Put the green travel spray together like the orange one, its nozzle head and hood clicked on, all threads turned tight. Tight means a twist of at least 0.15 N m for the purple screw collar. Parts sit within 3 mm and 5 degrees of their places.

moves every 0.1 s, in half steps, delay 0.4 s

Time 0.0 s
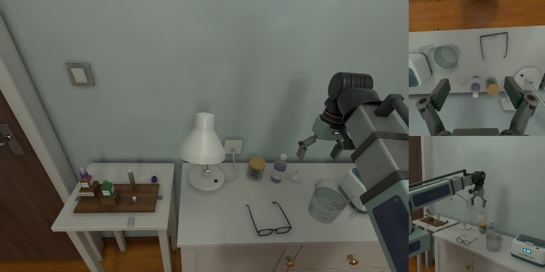C535 R591601371500600500400500497096e588551347

hold
R500484500503500500500
R500460500506500500500
R500426500510500499500
R501396502514500498500
R500378503519500497500
R500368503519500497500
R498368501519500497500
R501370502517500499500
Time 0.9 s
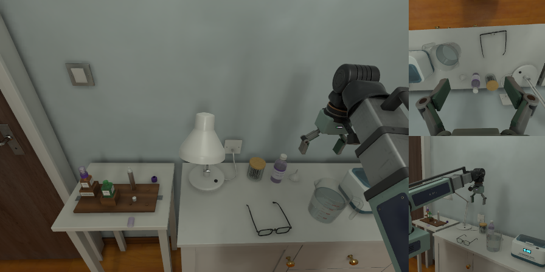C535 R591596371500600503400500497096e588546346

R500384500517500499500
R501400502514500498500
R500430500
hold
R500486500
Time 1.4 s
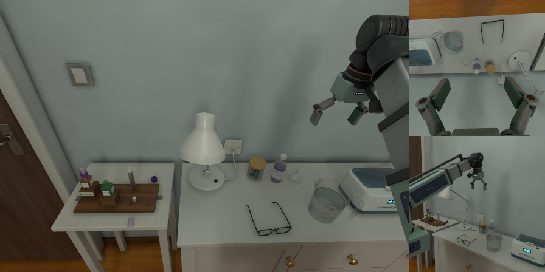C535 R591567371502599517400502497096e587525341

hold
hold
hold
B500502500
B500506500
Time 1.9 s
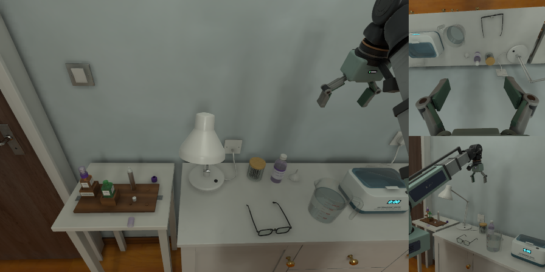C535 R591556372502598522400503497096e587514338

B500513500
B500521500
B500528500
B500534500
B500539500
B500545500
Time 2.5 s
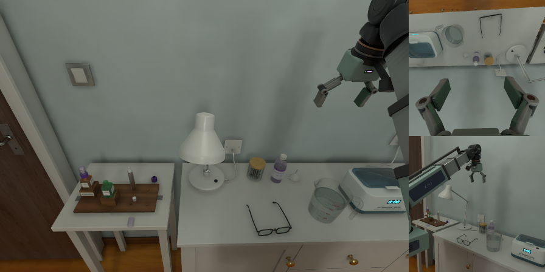C535 R588556371502598522400503497096e585514338

B499550500
B499556500
B500560500
B500564501
B500567501
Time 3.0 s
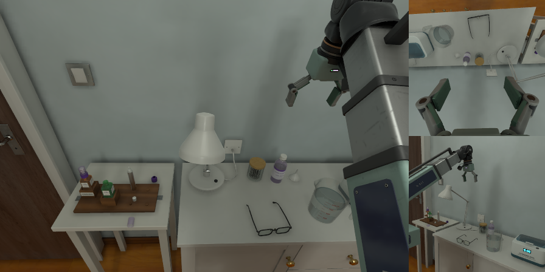C535 R568556371502598521400503497096e566514337

B500570500
B500572500
B500573500
B500574500
B500575500
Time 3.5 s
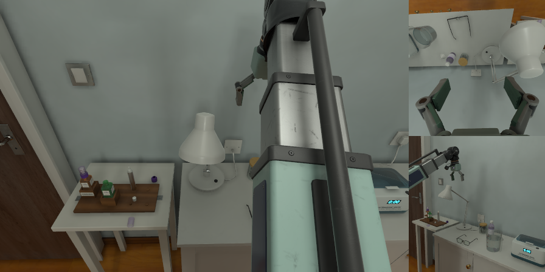C535 R534556369502598522400503497096e534514336

B499575500
B499574500
B500572500
B500570501
B500567501
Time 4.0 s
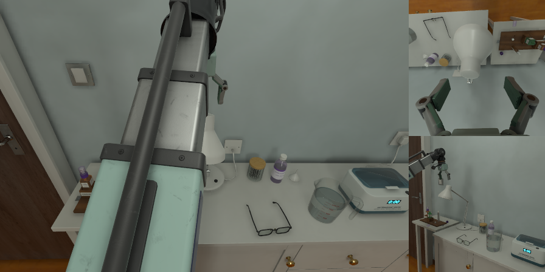C535 R495556368502598521400503497096e495514335

B500564500
R501500502 B500560500
B500556500
B500551500
B500545500
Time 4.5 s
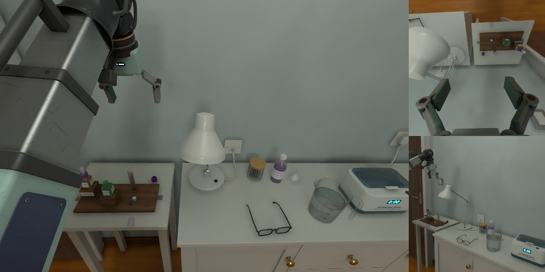C535 R460556367502598522400503497096e457514333

B500539500
B500533500
B500527500
B500521500
B500514500
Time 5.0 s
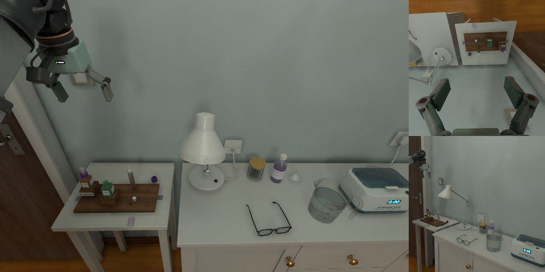C535 R430556366503598522400503497096e428514332

B500507500
hold
hold
hold
hold
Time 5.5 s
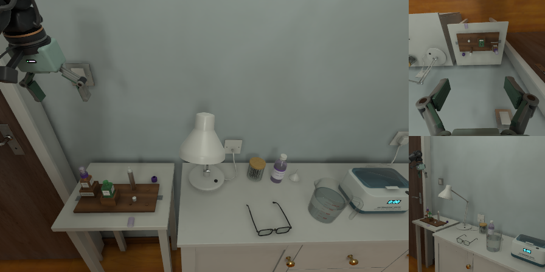C535 R418556365503598522400503497096e415514332

R504522515497500500460
R512546529496500501460
R520578551493500501460
R524598566493500501460
R527610572493500501474
R528616576491500502500
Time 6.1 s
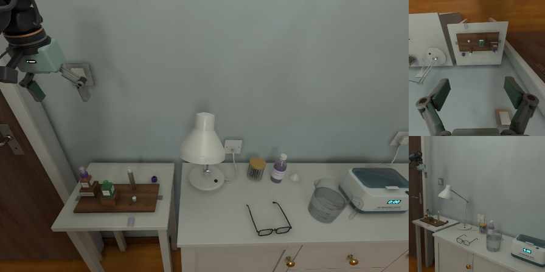C535 R418557366502598521400503497095e414514332

R528618576490500501500
R529618578490500501500
R528618576490500501500
R528618573490500501500
R526622567490500501500
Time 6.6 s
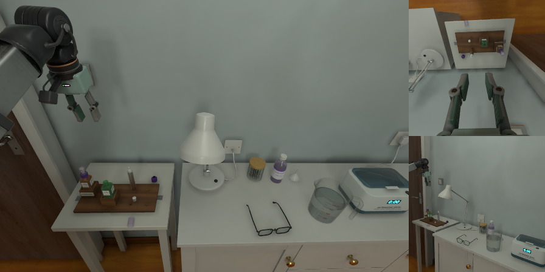C535 R423576378502599516400502497032e419529346

R522626560492500499500
R516632547493500501500
R513634534491500502500
R510628521491500502500
R506618510493500501500
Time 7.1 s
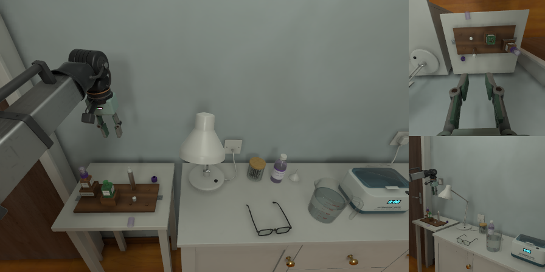C535 R429600393501600508400501496032e424549365

R501596504494500500500
R500570500
R500542500497500500500
hold
R500506500
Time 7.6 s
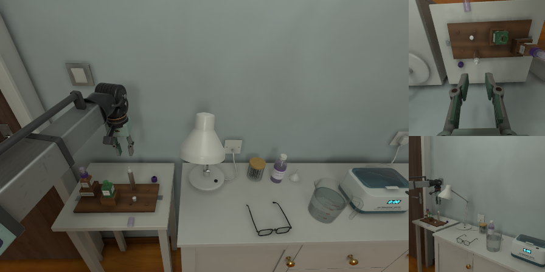C535 R431627401500600502400500496032e427572375

hold
hold
R499522498
R500542497
R500556497
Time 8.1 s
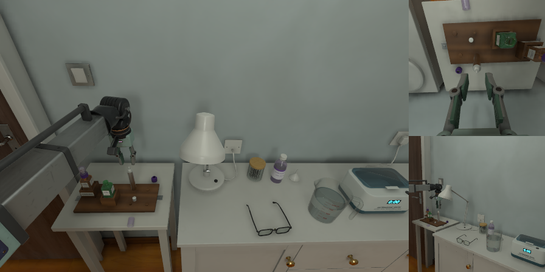C535 R431636401500600500400500496032e427580376

R500552500
R500534500
R500518500
hold
hold
hold
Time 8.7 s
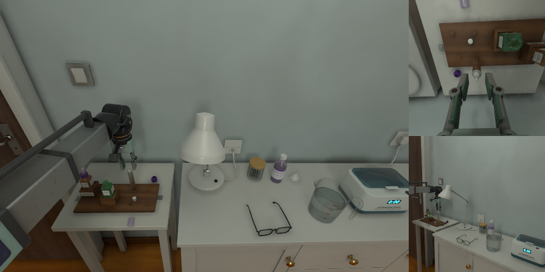C535 R431644400500600500400500496032e427586376

R500500500500500500477
hold
hold
hold
hold
hold
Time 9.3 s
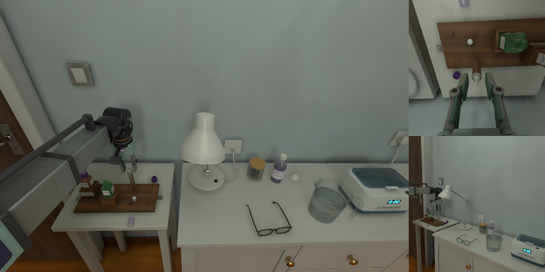C535 R431646400500600500400500496032e427588376

R500488500
R500466500
R500434500
R500404500
R500382500
R500372500
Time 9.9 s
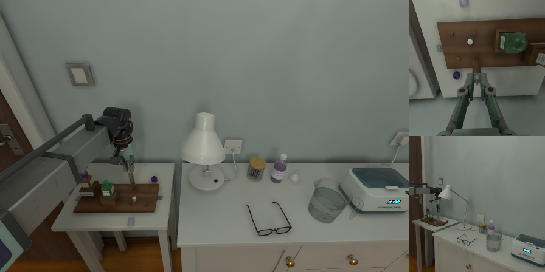C535 R431646400500600500400500496011e427588376

R489376491
R472386476
R448412454
R426442437
R417478429
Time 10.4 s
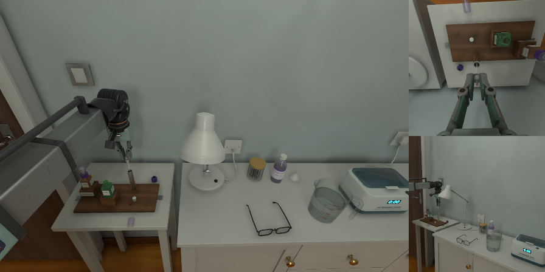C535 R431627400500600500400500496011e427572376

R422508432
R441530448
R464542470
R484538487
hold
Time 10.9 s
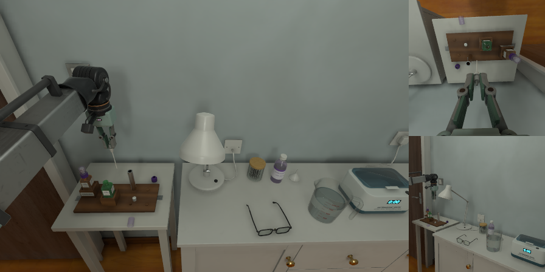C535 R421610392500600500400500496011e418557367

R499510498
hold
hold
hold
R500524500
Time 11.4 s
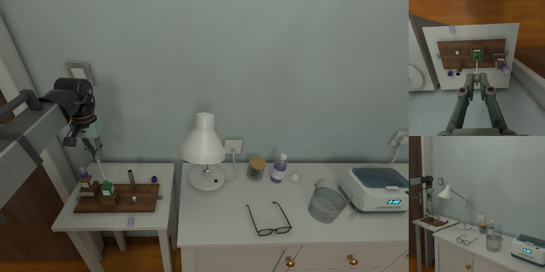C535 R413616385500600500400500496011e411563360

R500550500
R500580500
R502594499
R502592499
R500582500
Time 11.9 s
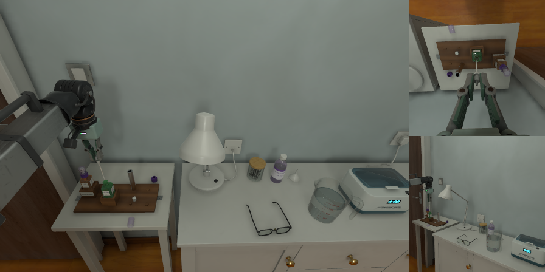C535 R413618385500600500400500496011e411564360

R500568500
R500558500
R500548500
R500540500
R500526500
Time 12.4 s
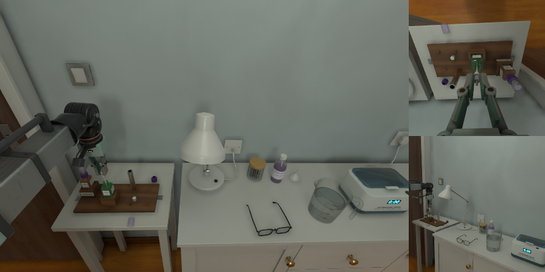C535 R413636385500600500400500496011e411578360

hold
hold
hold
hold
R500500500500500500529
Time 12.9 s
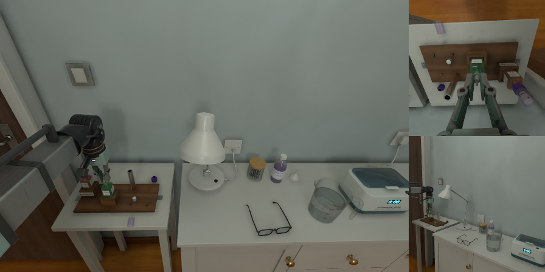C535 R413645385500600500400500496011e411587360

hold
hold
hold
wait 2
R500486500
R500462500
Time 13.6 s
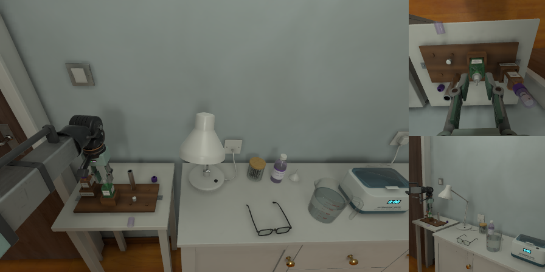C535 R413645385500600500400500496040e411587360

R511442509500496500500
R533436527500490500500
R558454550500484500500
R581488568500484500500
R591516580500484500500
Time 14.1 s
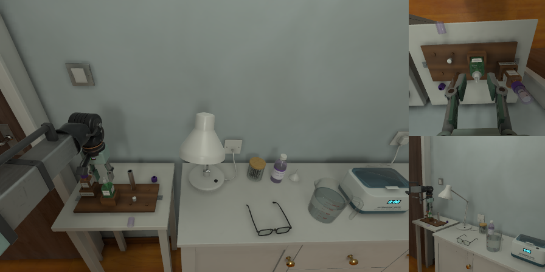C535 R413642385500600500400500496040e411585360

R598534585500484500500
R599542586500484500500
R599548584500484500500
R593560579500484500500
R582576569500482500500
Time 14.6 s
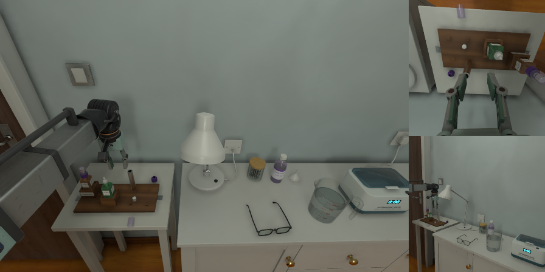C535 R427637396500600500401500486040e421580370

R565592555502482499500
R545600538502484499500
R527592522502486499500
R513576510
R504552502500494500500
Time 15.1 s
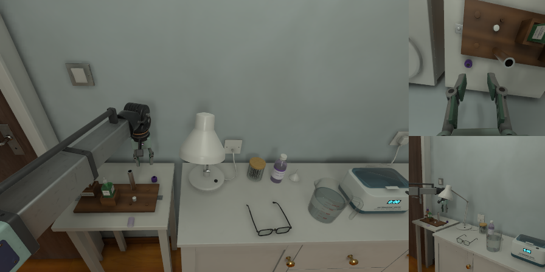C535 R444647411499600500403499476040e439589387

R500528500
hold
hold
hold
R500522500
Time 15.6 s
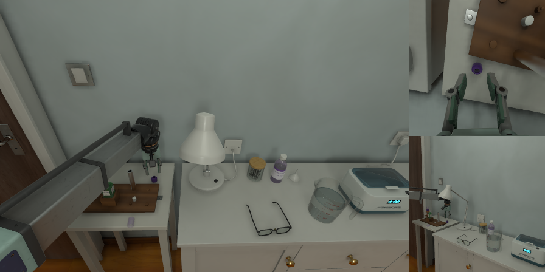C535 R450665416500600500406500467040e444604392

R500544497
R500558497
R500554500
R500538500
hold
hold
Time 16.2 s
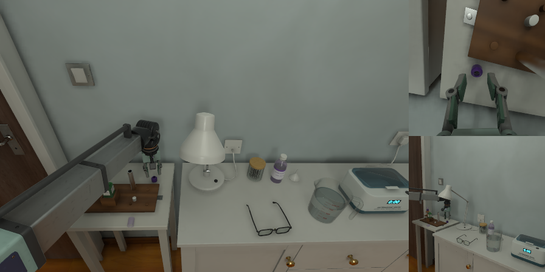C535 R450668416500600500406500467040e444608392

hold
hold
R500500500500500500479
hold
hold
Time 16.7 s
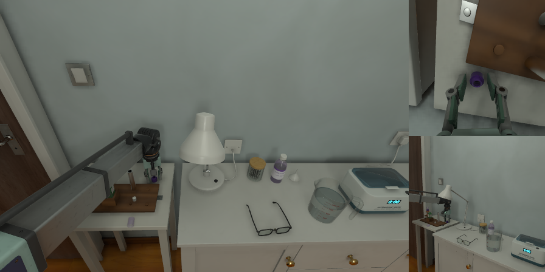C535 R450676416500600500406500467040e444614392

hold
hold
R500500500500500500493
R500486500500496500500
R500464500500490500500
R499430498500480500500
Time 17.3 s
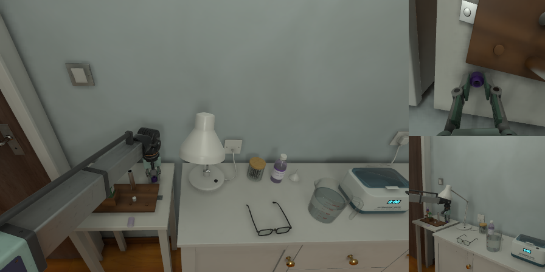C535 R450676416500600500406500467025e444614392

R495400497500466500500
R484382487500454500500
R470378473500446500500
R450390456500442500500
R431408440500442500500
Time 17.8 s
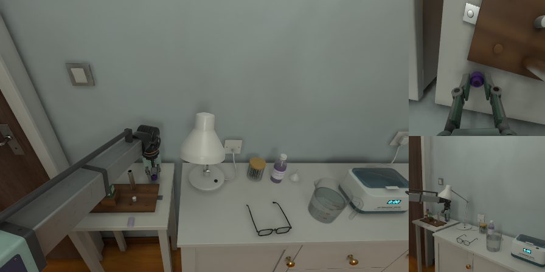C535 R450671416500600500407500462025e444610392

R417428429500444500500
R406446423500446500500
R402456418500448500500
R399460415500450500500
R405462418500452500500
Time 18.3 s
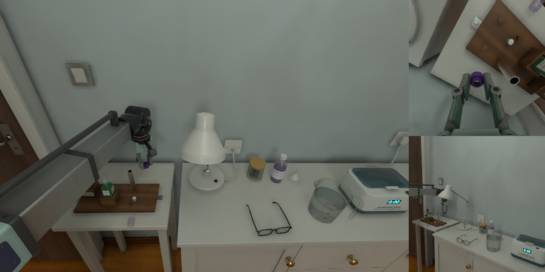C535 R443648410500600500427500432025e438590386

R413466425498456501500
R430482439498462501500
R452502459498468501500
R472514476500478500500
R487514490
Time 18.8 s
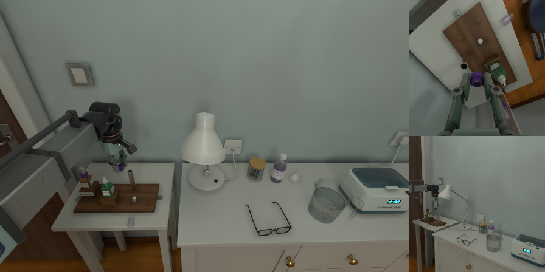C535 R423638393500600500457501410025e420581368

hold
hold
hold
R500514500
R500528500
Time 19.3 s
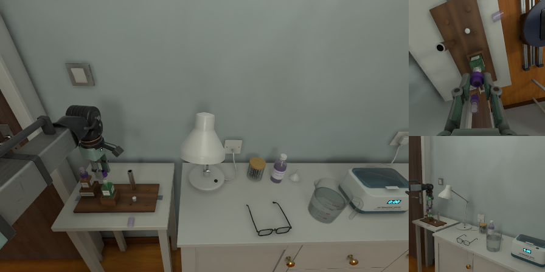C535 R413637385500600500476500403025e411580360

R500536500
R500534500
R500528500
R500524500
R500522500
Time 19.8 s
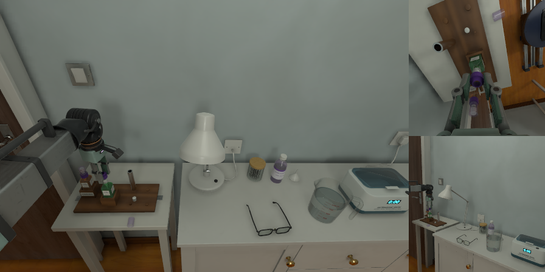C535 R413640385500600500477500403025e411582360

R500518500498506501500
R500512500500542500500
R500506500500586500500
R500502500500618500500
R500502500500634500500
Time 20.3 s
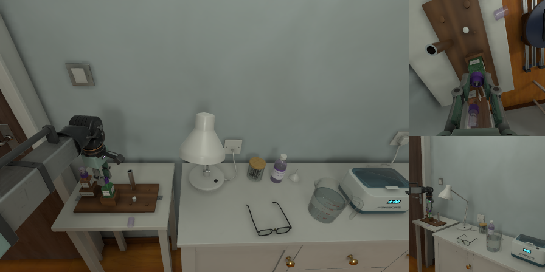C535 R413646385500600500477500403025e411587360

R500502500500638500500
R500502500500640500500
R500502500500640500500
R500502500500640500500
R500502500500640500500
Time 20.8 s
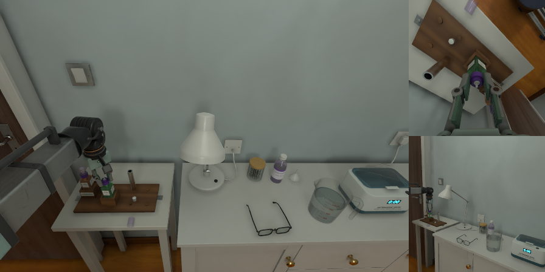C535 R413647385500600500423500436025e411588360

R500502500500640500500
R500502500500640500500
R500502500500640500500
R500502500500640500500
R500502500500640500500
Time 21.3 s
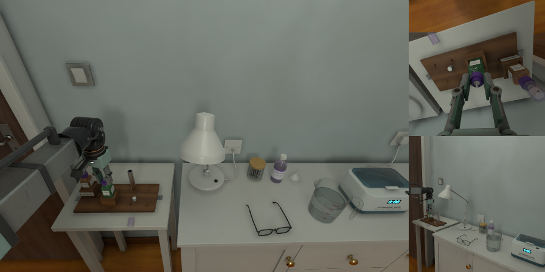C535 R413647385500600500404500529025e412589360

R500502500500640500500
R500502500500640500500
R500502500500640500500
R500502500500640500500
R500502500500640500500
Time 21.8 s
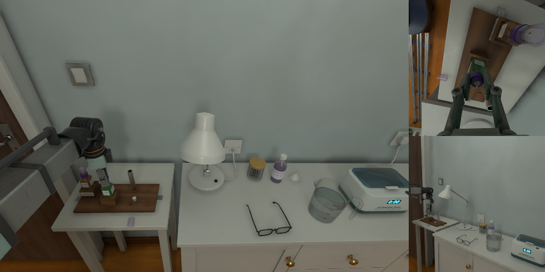C535 R413647385500600500472500596025e411589360

R500502500500640500500
R500502500500640500500
R500502500500632500500
R500502500498596501500
hold
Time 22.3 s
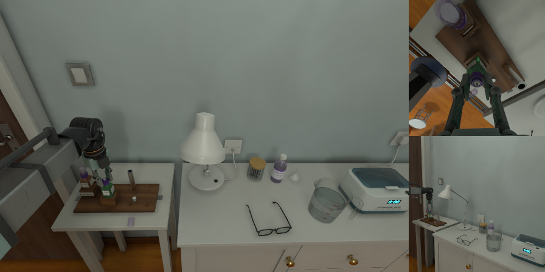C535 R413647385500600500556500583025e411589360

hold
R500502500500506500500
hold
hold
hold
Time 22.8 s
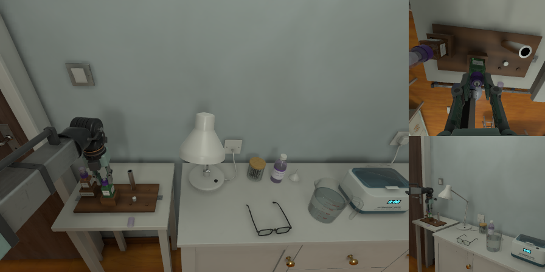C535 R413647385500600500599500517025e411589360

R500502500500500500511
hold
hold
hold
R500500500500476500500
R500500500500434500500
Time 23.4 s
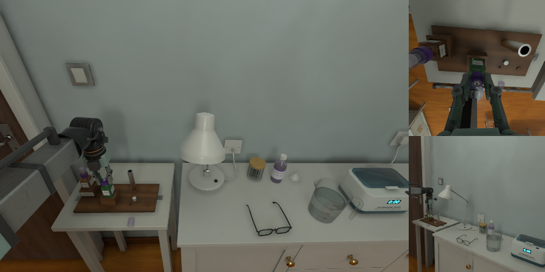C535 R413647385500600500599500515027e411589360

R500500500500394500500
R500500500500370500500
R500500500500362500500
R500500500500360500500
R500500500500360500500
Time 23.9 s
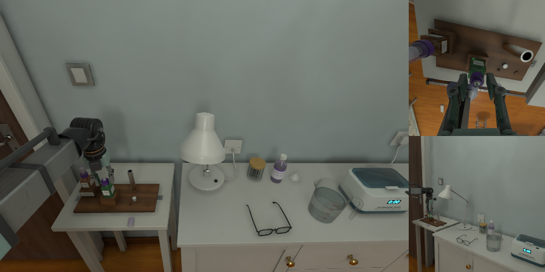C535 R413647385500600500594500534036e411589360

R500500500500360500500
R500500500500358500500
R500500500500358500500
R500500500500358500500
R500500500500360500500
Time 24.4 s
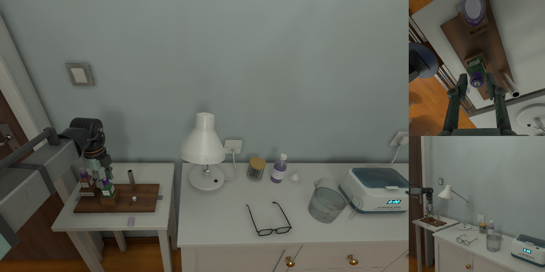C535 R413647385500600500526500597036e411589360

R500500500500360500500
R500500500500360500500
R500500500500360500500
R500500500500358500500
R500500500500358500500
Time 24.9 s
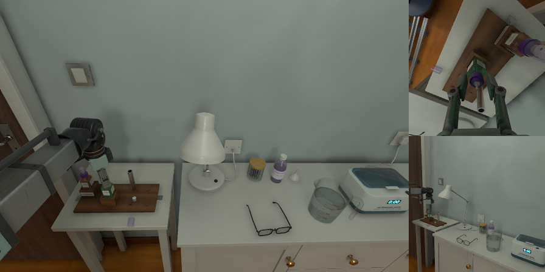C535 R413647385500600501433500574036e411589360

R500500500500358500500
R500500500500360500500
R500500500502360499500
R500500500502360499500
R500500500500360500500
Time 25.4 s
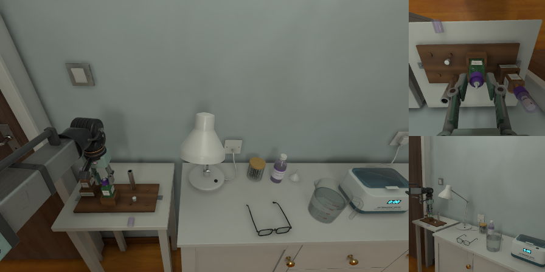C535 R413647385499600500401499484036e412589360

R500500500500382500500
R500500500500424500500
hold
hold
hold
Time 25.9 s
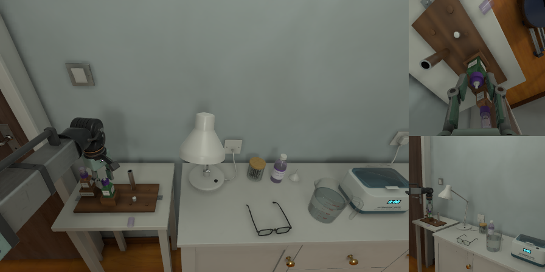C535 R413647385500600500450500413036e412589360

hold
R500500500500500500482
hold
hold
hold
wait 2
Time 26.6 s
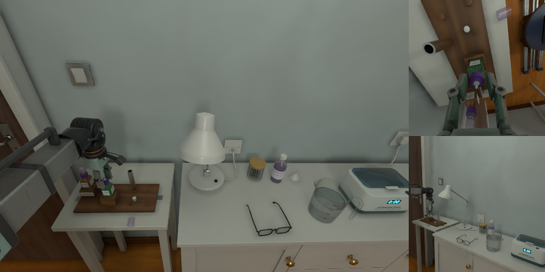C535 R413647385500600500481500402036e412589360

R500500500500508500500
R500500500500544500500
R500500500500588500500
R500502500500620500500
R500502500500634500500
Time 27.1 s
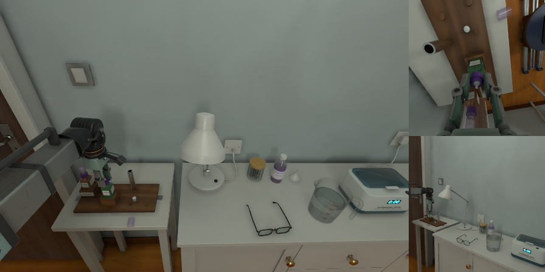C535 R413647385500600500481500402025e412589360

R500502500500638500500
R500502500500640500500
R500502500500642500500
R500502500500642500500
R500502500500642500500
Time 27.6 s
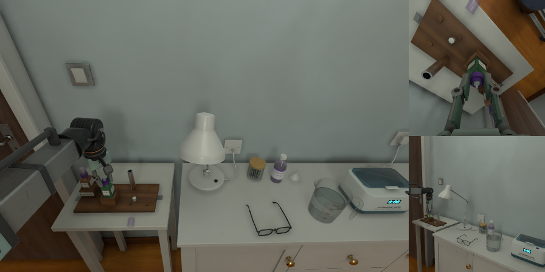C535 R413647385500600500425500434025e412589360

R500500500500640500500
R500500500500640500500
R500500500500640500500
R500500500500642500500
R500500500500642500500
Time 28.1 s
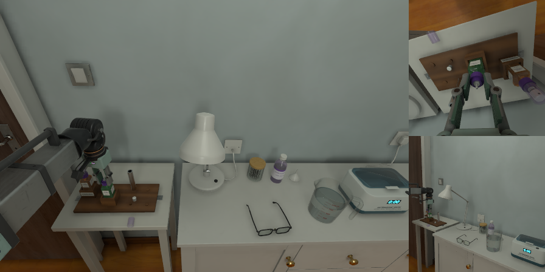C535 R413647385500600501402500518025e411589360

R500502500500642500500
R500502500500640500500
R500502500500640500500
R500500500500640500500
R500500500500642500500
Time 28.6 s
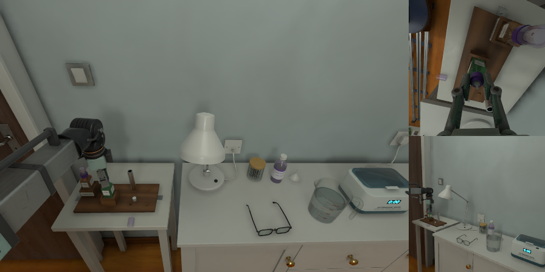C535 R413648385500600500470500595025e411589360

R500500500500642500500
R500502500500642500500
R500500500500634500500
R500500500500596500500
R500500500500554500500
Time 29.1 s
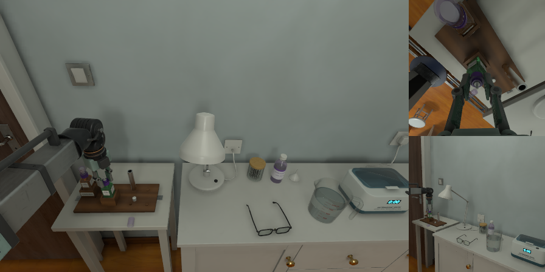C535 R413648385500600500564500577025e411589360

hold
hold
hold
hold
R500500500500500500511
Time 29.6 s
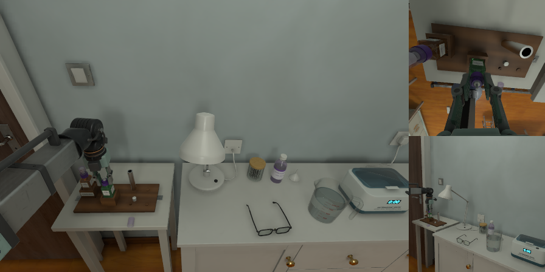C535 R413648385500600500599500517025e411589360

hold
hold
hold
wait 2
R500500500500474500500
R500500500500430500500
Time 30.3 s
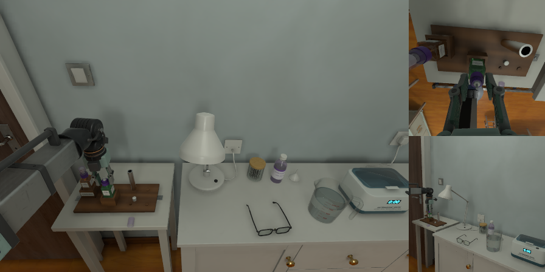C535 R413648385500600500599500515037e411589360

R500500500500390500500
R500500500500366500500
R500500500500356500500
R500500500500352500500
R500500500500352500500
R500500500500352500500
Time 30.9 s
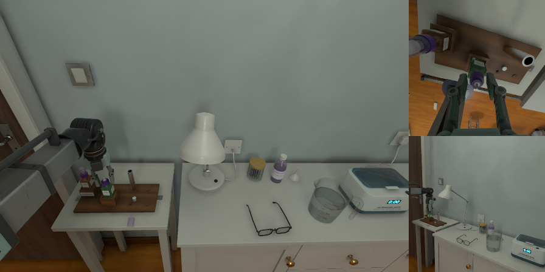C535 R413648385500600500590500544036e411589360

R500500500500352500500
R500500500500352500500
R500500500500352500500
R500500500500352500500
R500500500500352500500
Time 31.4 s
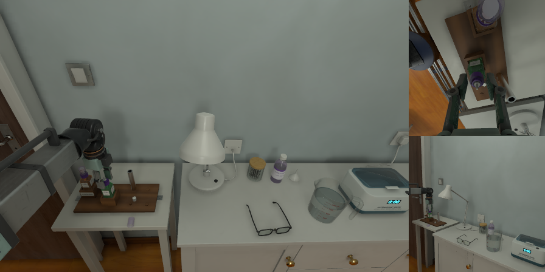C535 R413648385500600500510500600036e411589360

R500500500500352500500
R500500500499352498500
R500500500499352498500
R500500500500352500500
R500500500500352500500
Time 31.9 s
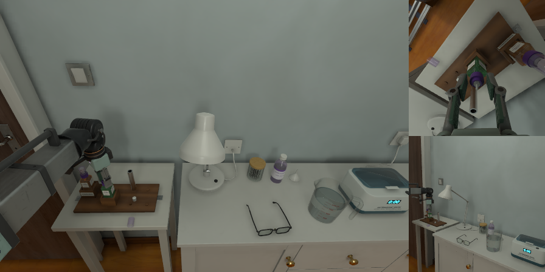C535 R413648385500600501419500558036e411589359

R500500500500352500500
R500500500500352500500
R500500500500352500500
R500500500500352500500
R500500500500352500500
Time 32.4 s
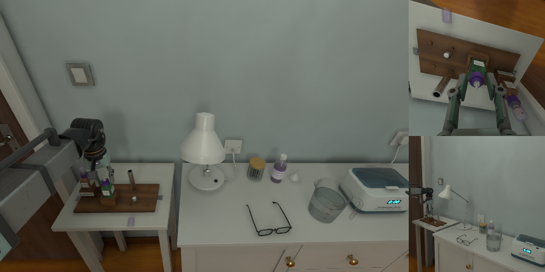C535 R413648385500600500409500459036e412589360

R500500500500352500500
R500500500500352500500
R500500500500352500500
R500500500500352500500
R500500500500352500500
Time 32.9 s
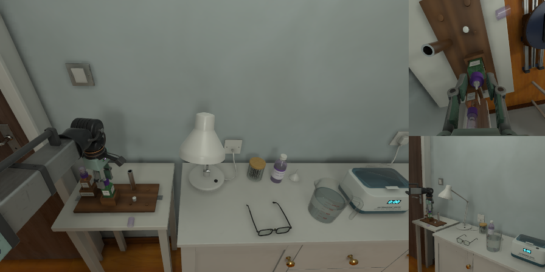C535 R413648385500600500489500401036e412589360

R500500500500378500500
R500500500500422500500
hold
hold
hold
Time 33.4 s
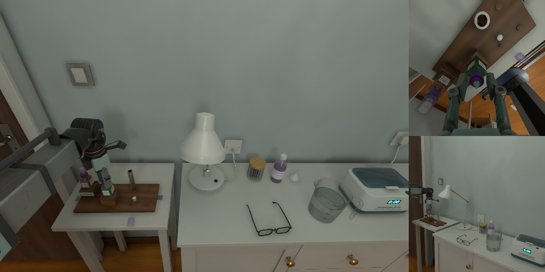C535 R413648385500600500580500440036e411589360

hold
R500500500500500500482
hold
hold
hold
hold
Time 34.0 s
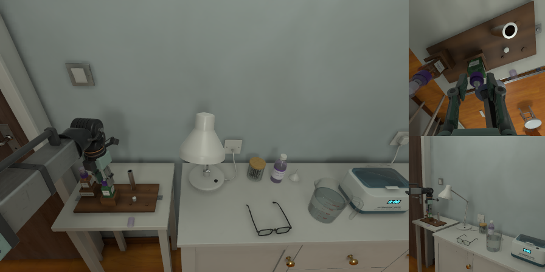C535 R413648385500600500596500471036e411589360

hold
R500500500500506500493
R500500500500542500500
R500502500500582500500
R500502500500614500500
R500502500500628500500
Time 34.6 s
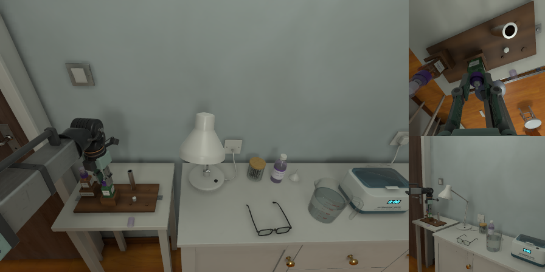C535 R413648385500600500596500471025e411589360

R500502500500632500500
R500502500500634500500
R500502500500634500500
R500502500500634500500
R500502500500634500500
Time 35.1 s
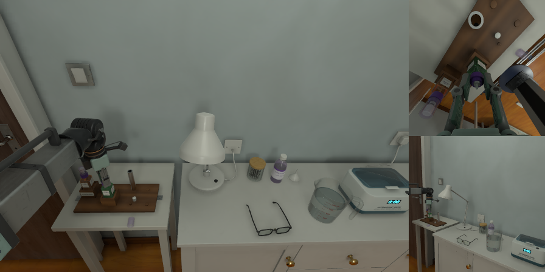C535 R413648385500600500560500420025e411589360

R500502500500634500500
R500502500500634500500
R500502500500634500500
R500502500500634500500
R500502500500634500500
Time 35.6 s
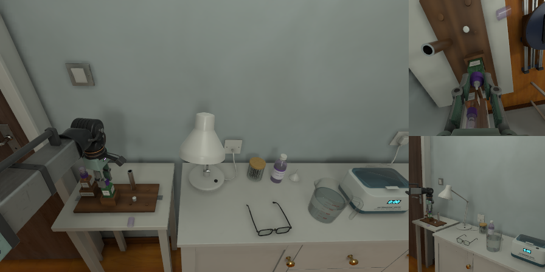C535 R413648385500600500471500404025e412590360

R500502500500634500500
R500502500500634500500
R500502500500634500500
R500502500500634500500
R500502500500634500500
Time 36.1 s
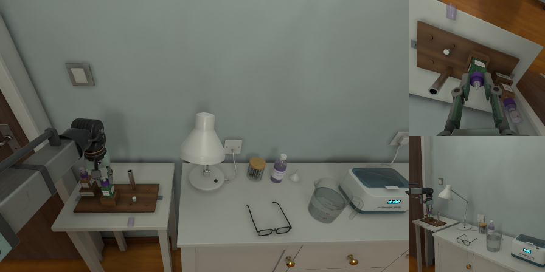C535 R413648385499600500405500467025e412590360

R500502500500628500500
R500502500500598500500
R500500500500564500500
R500500500500538500500
R500500500500526500500
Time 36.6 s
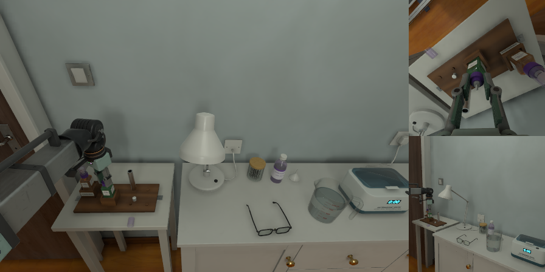C535 R413648385500600501418500557025e411590360

R500500500500522500500
R500500500500522500500
R500500500500522500500
R500500500500522500500
R500500500500520500500
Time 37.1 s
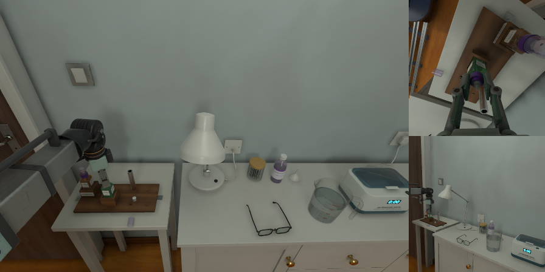C535 R413648385500600501448499585025e411590359

R500500500500520500500
R500500500500518500500
R500500500500496500500
hold
hold
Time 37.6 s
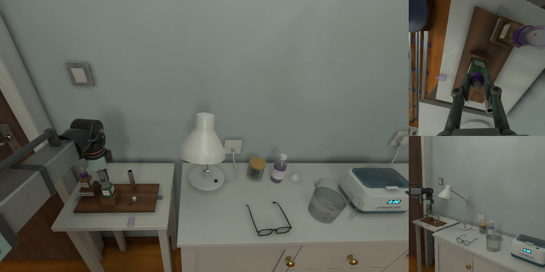C535 R413648385500600501461499592025e411590360

hold
hold
R500500500500500500511
hold
hold
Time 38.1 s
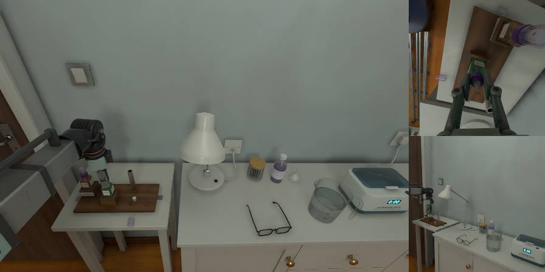C535 R413648385500600501461500592025e411590360

hold
hold
hold
R500492500
R500468500
R506446500500496500500
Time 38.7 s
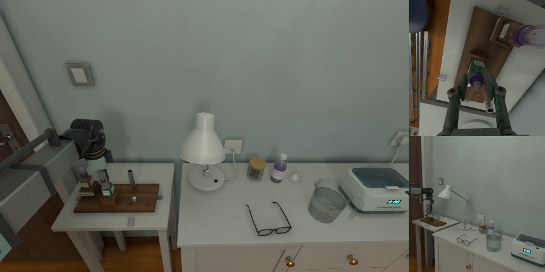C535 R413648385500600501461500592036e411590360

R523438502500482500500
R547450503500464500500
R580486505500446500500
R602524506500436500500
R602560506499430498500
R582582504499430498500
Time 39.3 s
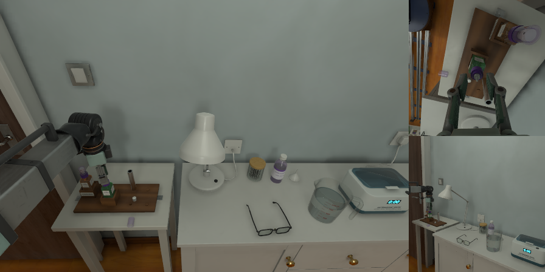C535 R414641385500600501458500591036e412584360

R555596503499430498500
R533598501500436500500
R517586501500448500500
R508564501500464500500
R503536500
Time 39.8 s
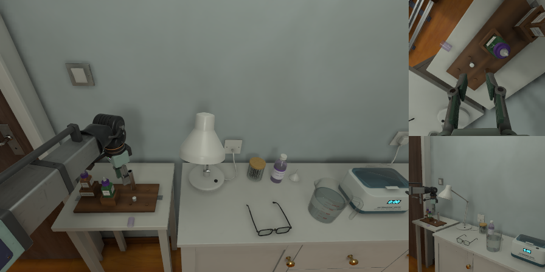C535 R432646386500600500424500565036e427588361

hold
hold
hold
R499524498500500500493
R499546498
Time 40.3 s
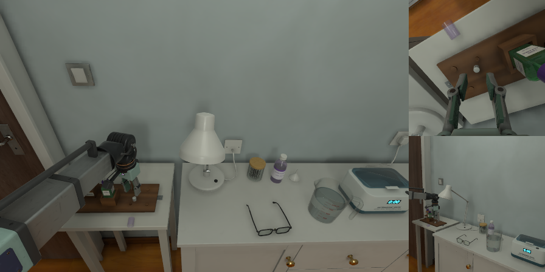C535 R436661386500600500407500537036e431602362

R499558498
R500554500
R502536499
hold
hold
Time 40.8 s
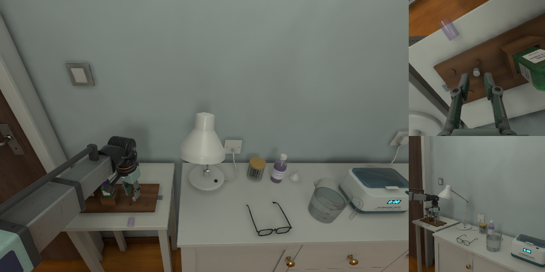C535 R436667386500600500406500535029e431605362

R500500500
hold
hold
R500500500500500500480
hold
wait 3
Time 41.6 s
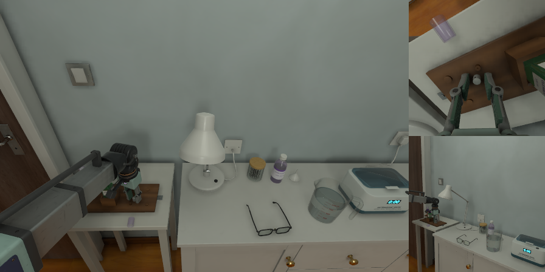C535 R436673386500600500406500535029e431611362

hold
R500486500500500500495
R500464500
R498432501
R496402501
R486384499
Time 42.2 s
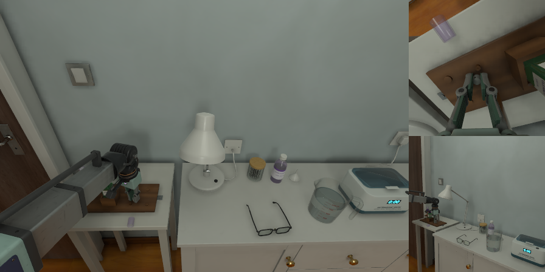C535 R436673386500600500406500535013e431611362

R472376498
R449384496
R425398495
R408416496500502500500
R404434495
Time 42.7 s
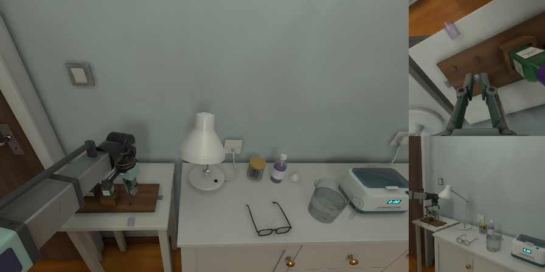C535 R435659386500600500406500535013e430599362

R417460497
R439490496
R465508498
hold
hold
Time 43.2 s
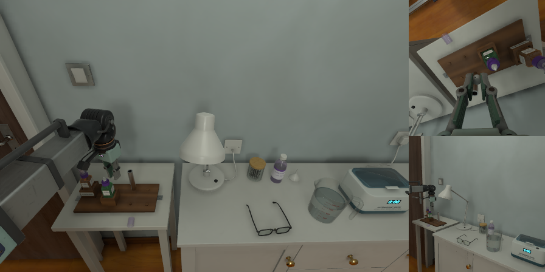C535 R421638385500600500407500536013e418581360

hold
R500502500
hold
hold
hold
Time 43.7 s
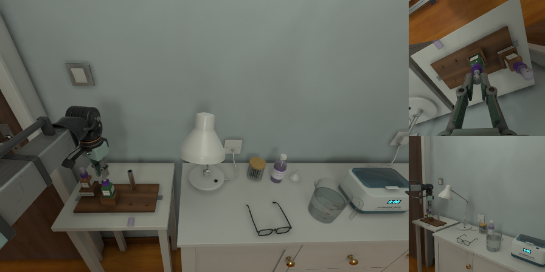C535 R413638385500600500407500536013e411581360

R500504500
R500510500
R498514501
R500514500
R500514500
R500514500
R500518500
R500520503
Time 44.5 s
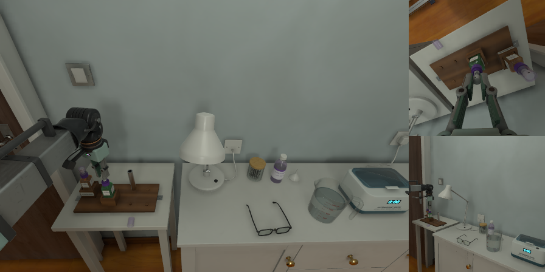C535 R413639385500600500407500536013e411582360

hold
hold
R501506502
R501502502
R500500500
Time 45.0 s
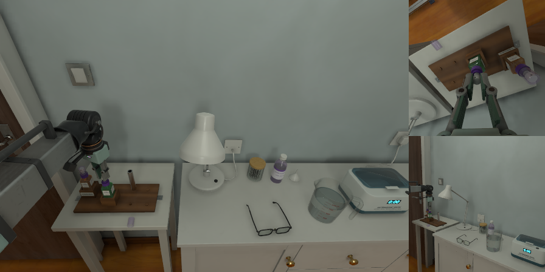C535 R413641385500600500407500536014e411584360

hold
hold
R500500500500500500524
hold
hold
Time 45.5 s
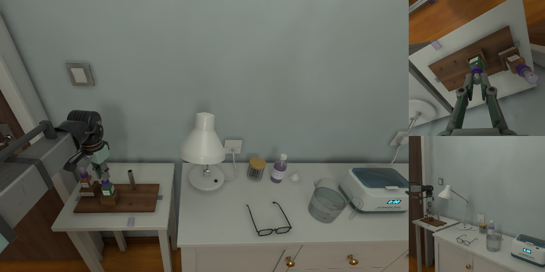C535 R413641385500600500407500536013e411584360

hold
R500496500
R500478500499498498500
R505458496496494498500
R524454479487482498500
R550468457479472500500
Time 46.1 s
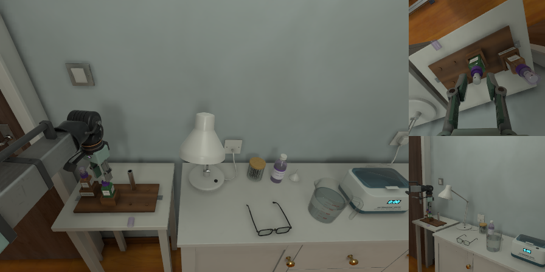C535 R413641385500600500407500536037e411584360

R573500441473466499500
R585528431473466499500
R586554428474468501500
R583568430473468502500
R573586438471468503500
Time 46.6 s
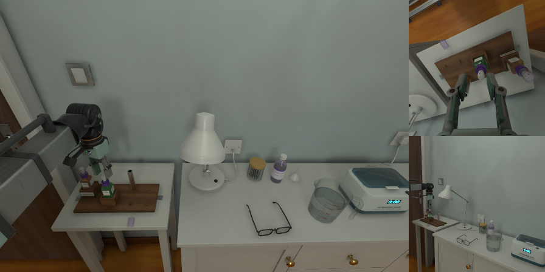C535 R416635382501600495404503529038e413578360

R560596450471466503500
R543600464473470505500
R528596477478474505500
R514580488483480504500
R506560495488486502500
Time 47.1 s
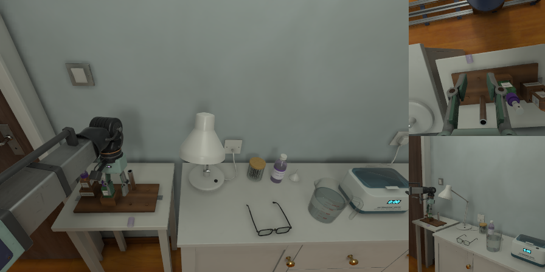C535 R433645368503597476400505505038e426588357

R502536499
hold
hold
hold
hold
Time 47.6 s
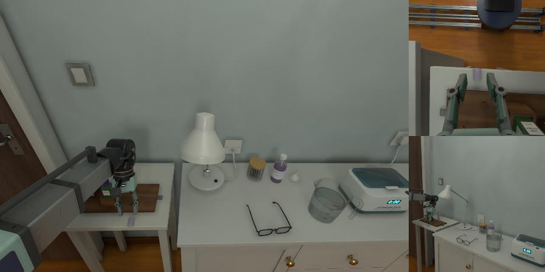C535 R439663363506593463401501486038e431606360

R499524498
R499544498498502501500
R499558498
R501554502
R500536500
R500518500
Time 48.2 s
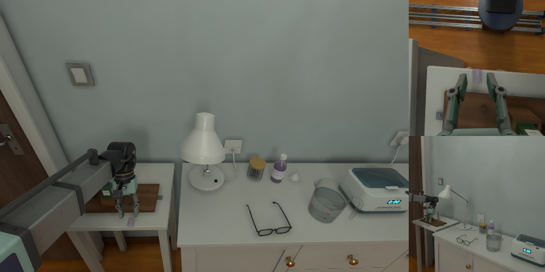C535 R439666363506592462401501485038e430608361

hold
hold
hold
R500500500501500502479
hold
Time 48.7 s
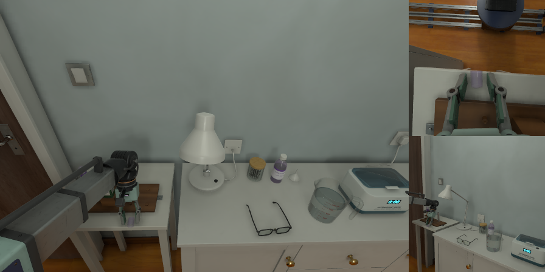C535 R439675363506592461401500486038e431616361

hold
hold
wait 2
R500488500504500502500
R498468501513498510500
R500444503528494518500
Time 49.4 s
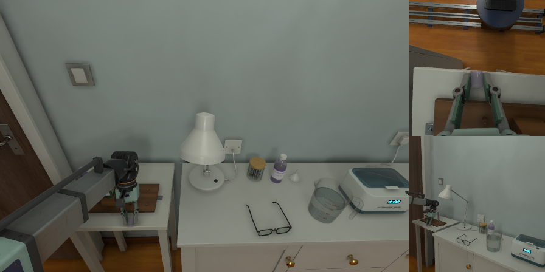C535 R439675363505592462401499486023e431616361

R498426504542490528500
R494418505553488531500
R489416509560488533500
R483420514562486534500
R480424520563486531500
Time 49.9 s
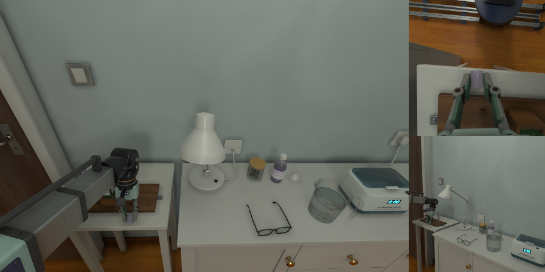C535 R439669363500595470401495484023e433612358

R472428526564486530500
R463432531566488528500
R454436536567488527500
R448440541568490524500
R442446546568490521500
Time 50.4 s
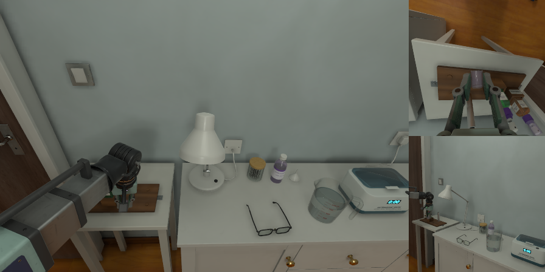C535 R436653366478597510406482469023e440596338

R439450549568492521500
R436452549569494520500
R438456547568494519500
R447470540563496515500
R462492529554498512500
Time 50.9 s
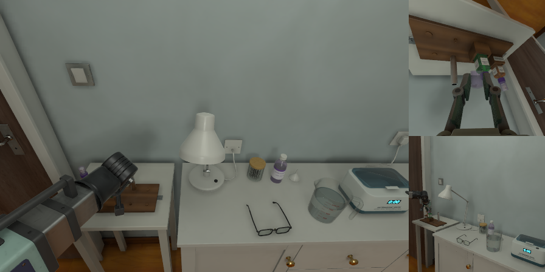C535 R426640374460578549413485454023e440593324

R479508518541500508500
R489512509
hold
hold
hold
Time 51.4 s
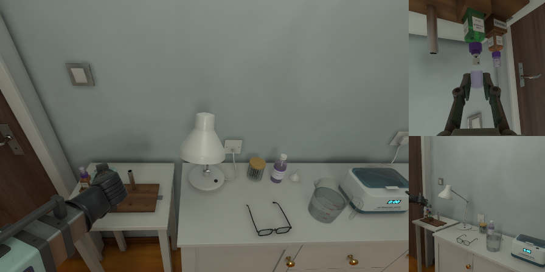C535 R415634382451545575416497446023e435602317

hold
R500514500
R500528500
R500540500
R502542499
R502536499
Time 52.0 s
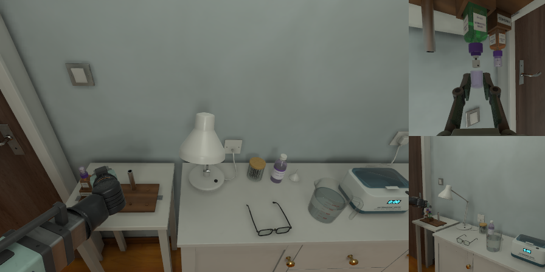C535 R414635383451539578415500447023e434607316

R500528500
R500520500500500500500
R500518500
R500514500
hold
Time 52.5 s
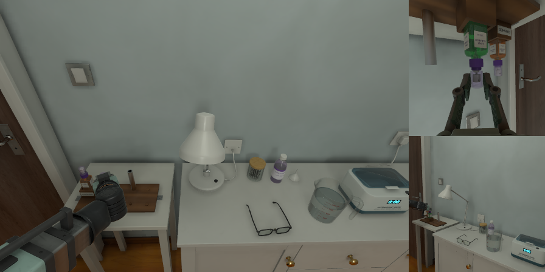C535 R414643383451539578415500447023e434612316

R500506503
R500502503
hold
hold
R500502500
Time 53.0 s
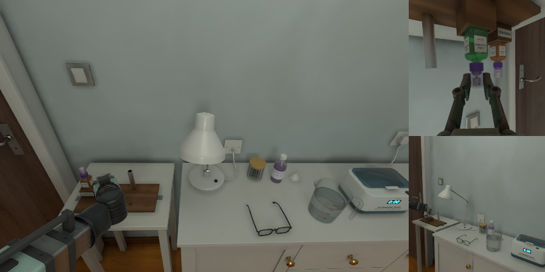C535 R414644383451537579415500447023e435615316

hold
hold
R500502500500500500521
hold
hold
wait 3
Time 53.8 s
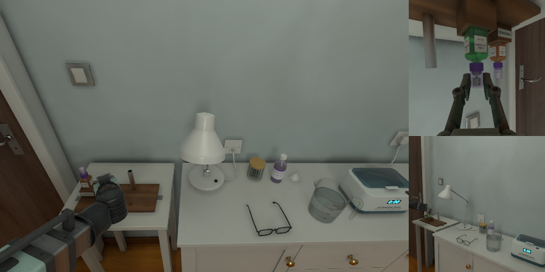C535 R415644383451538578415500447023e435614316

R505490490
R515474474
R526452457
R533434446
R534430448
R528438456
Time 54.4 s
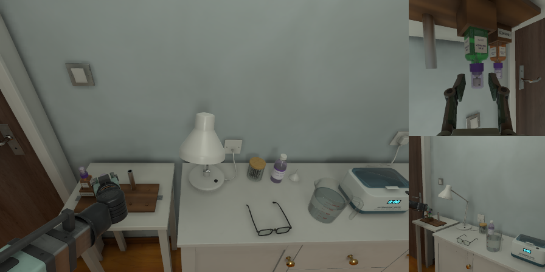C535 R415644383451538578415500447044e435614316

R520456470
R510476484
hold
hold
hold
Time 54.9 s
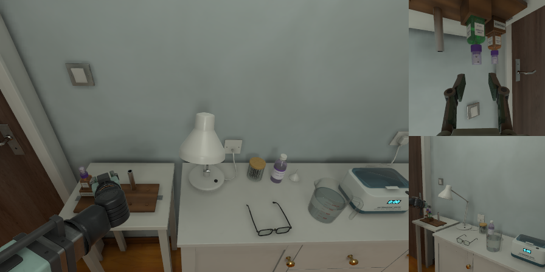C535 R420633374451538578415500447044e439604306

hold
hold
hold
hold
hold
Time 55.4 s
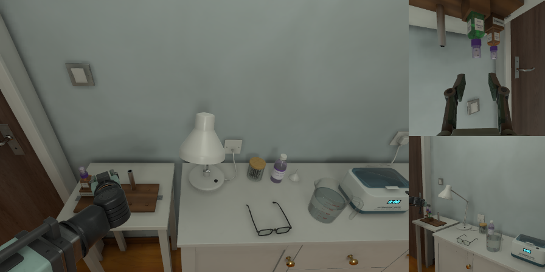C535 R422629371451538578415500447044e440602304

hold
hold
hold
hold
hold
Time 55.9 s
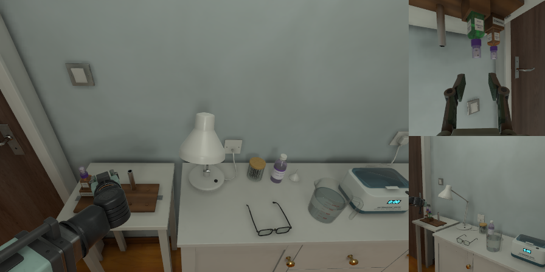C535 R422629371451538578415500447044e440602304

done
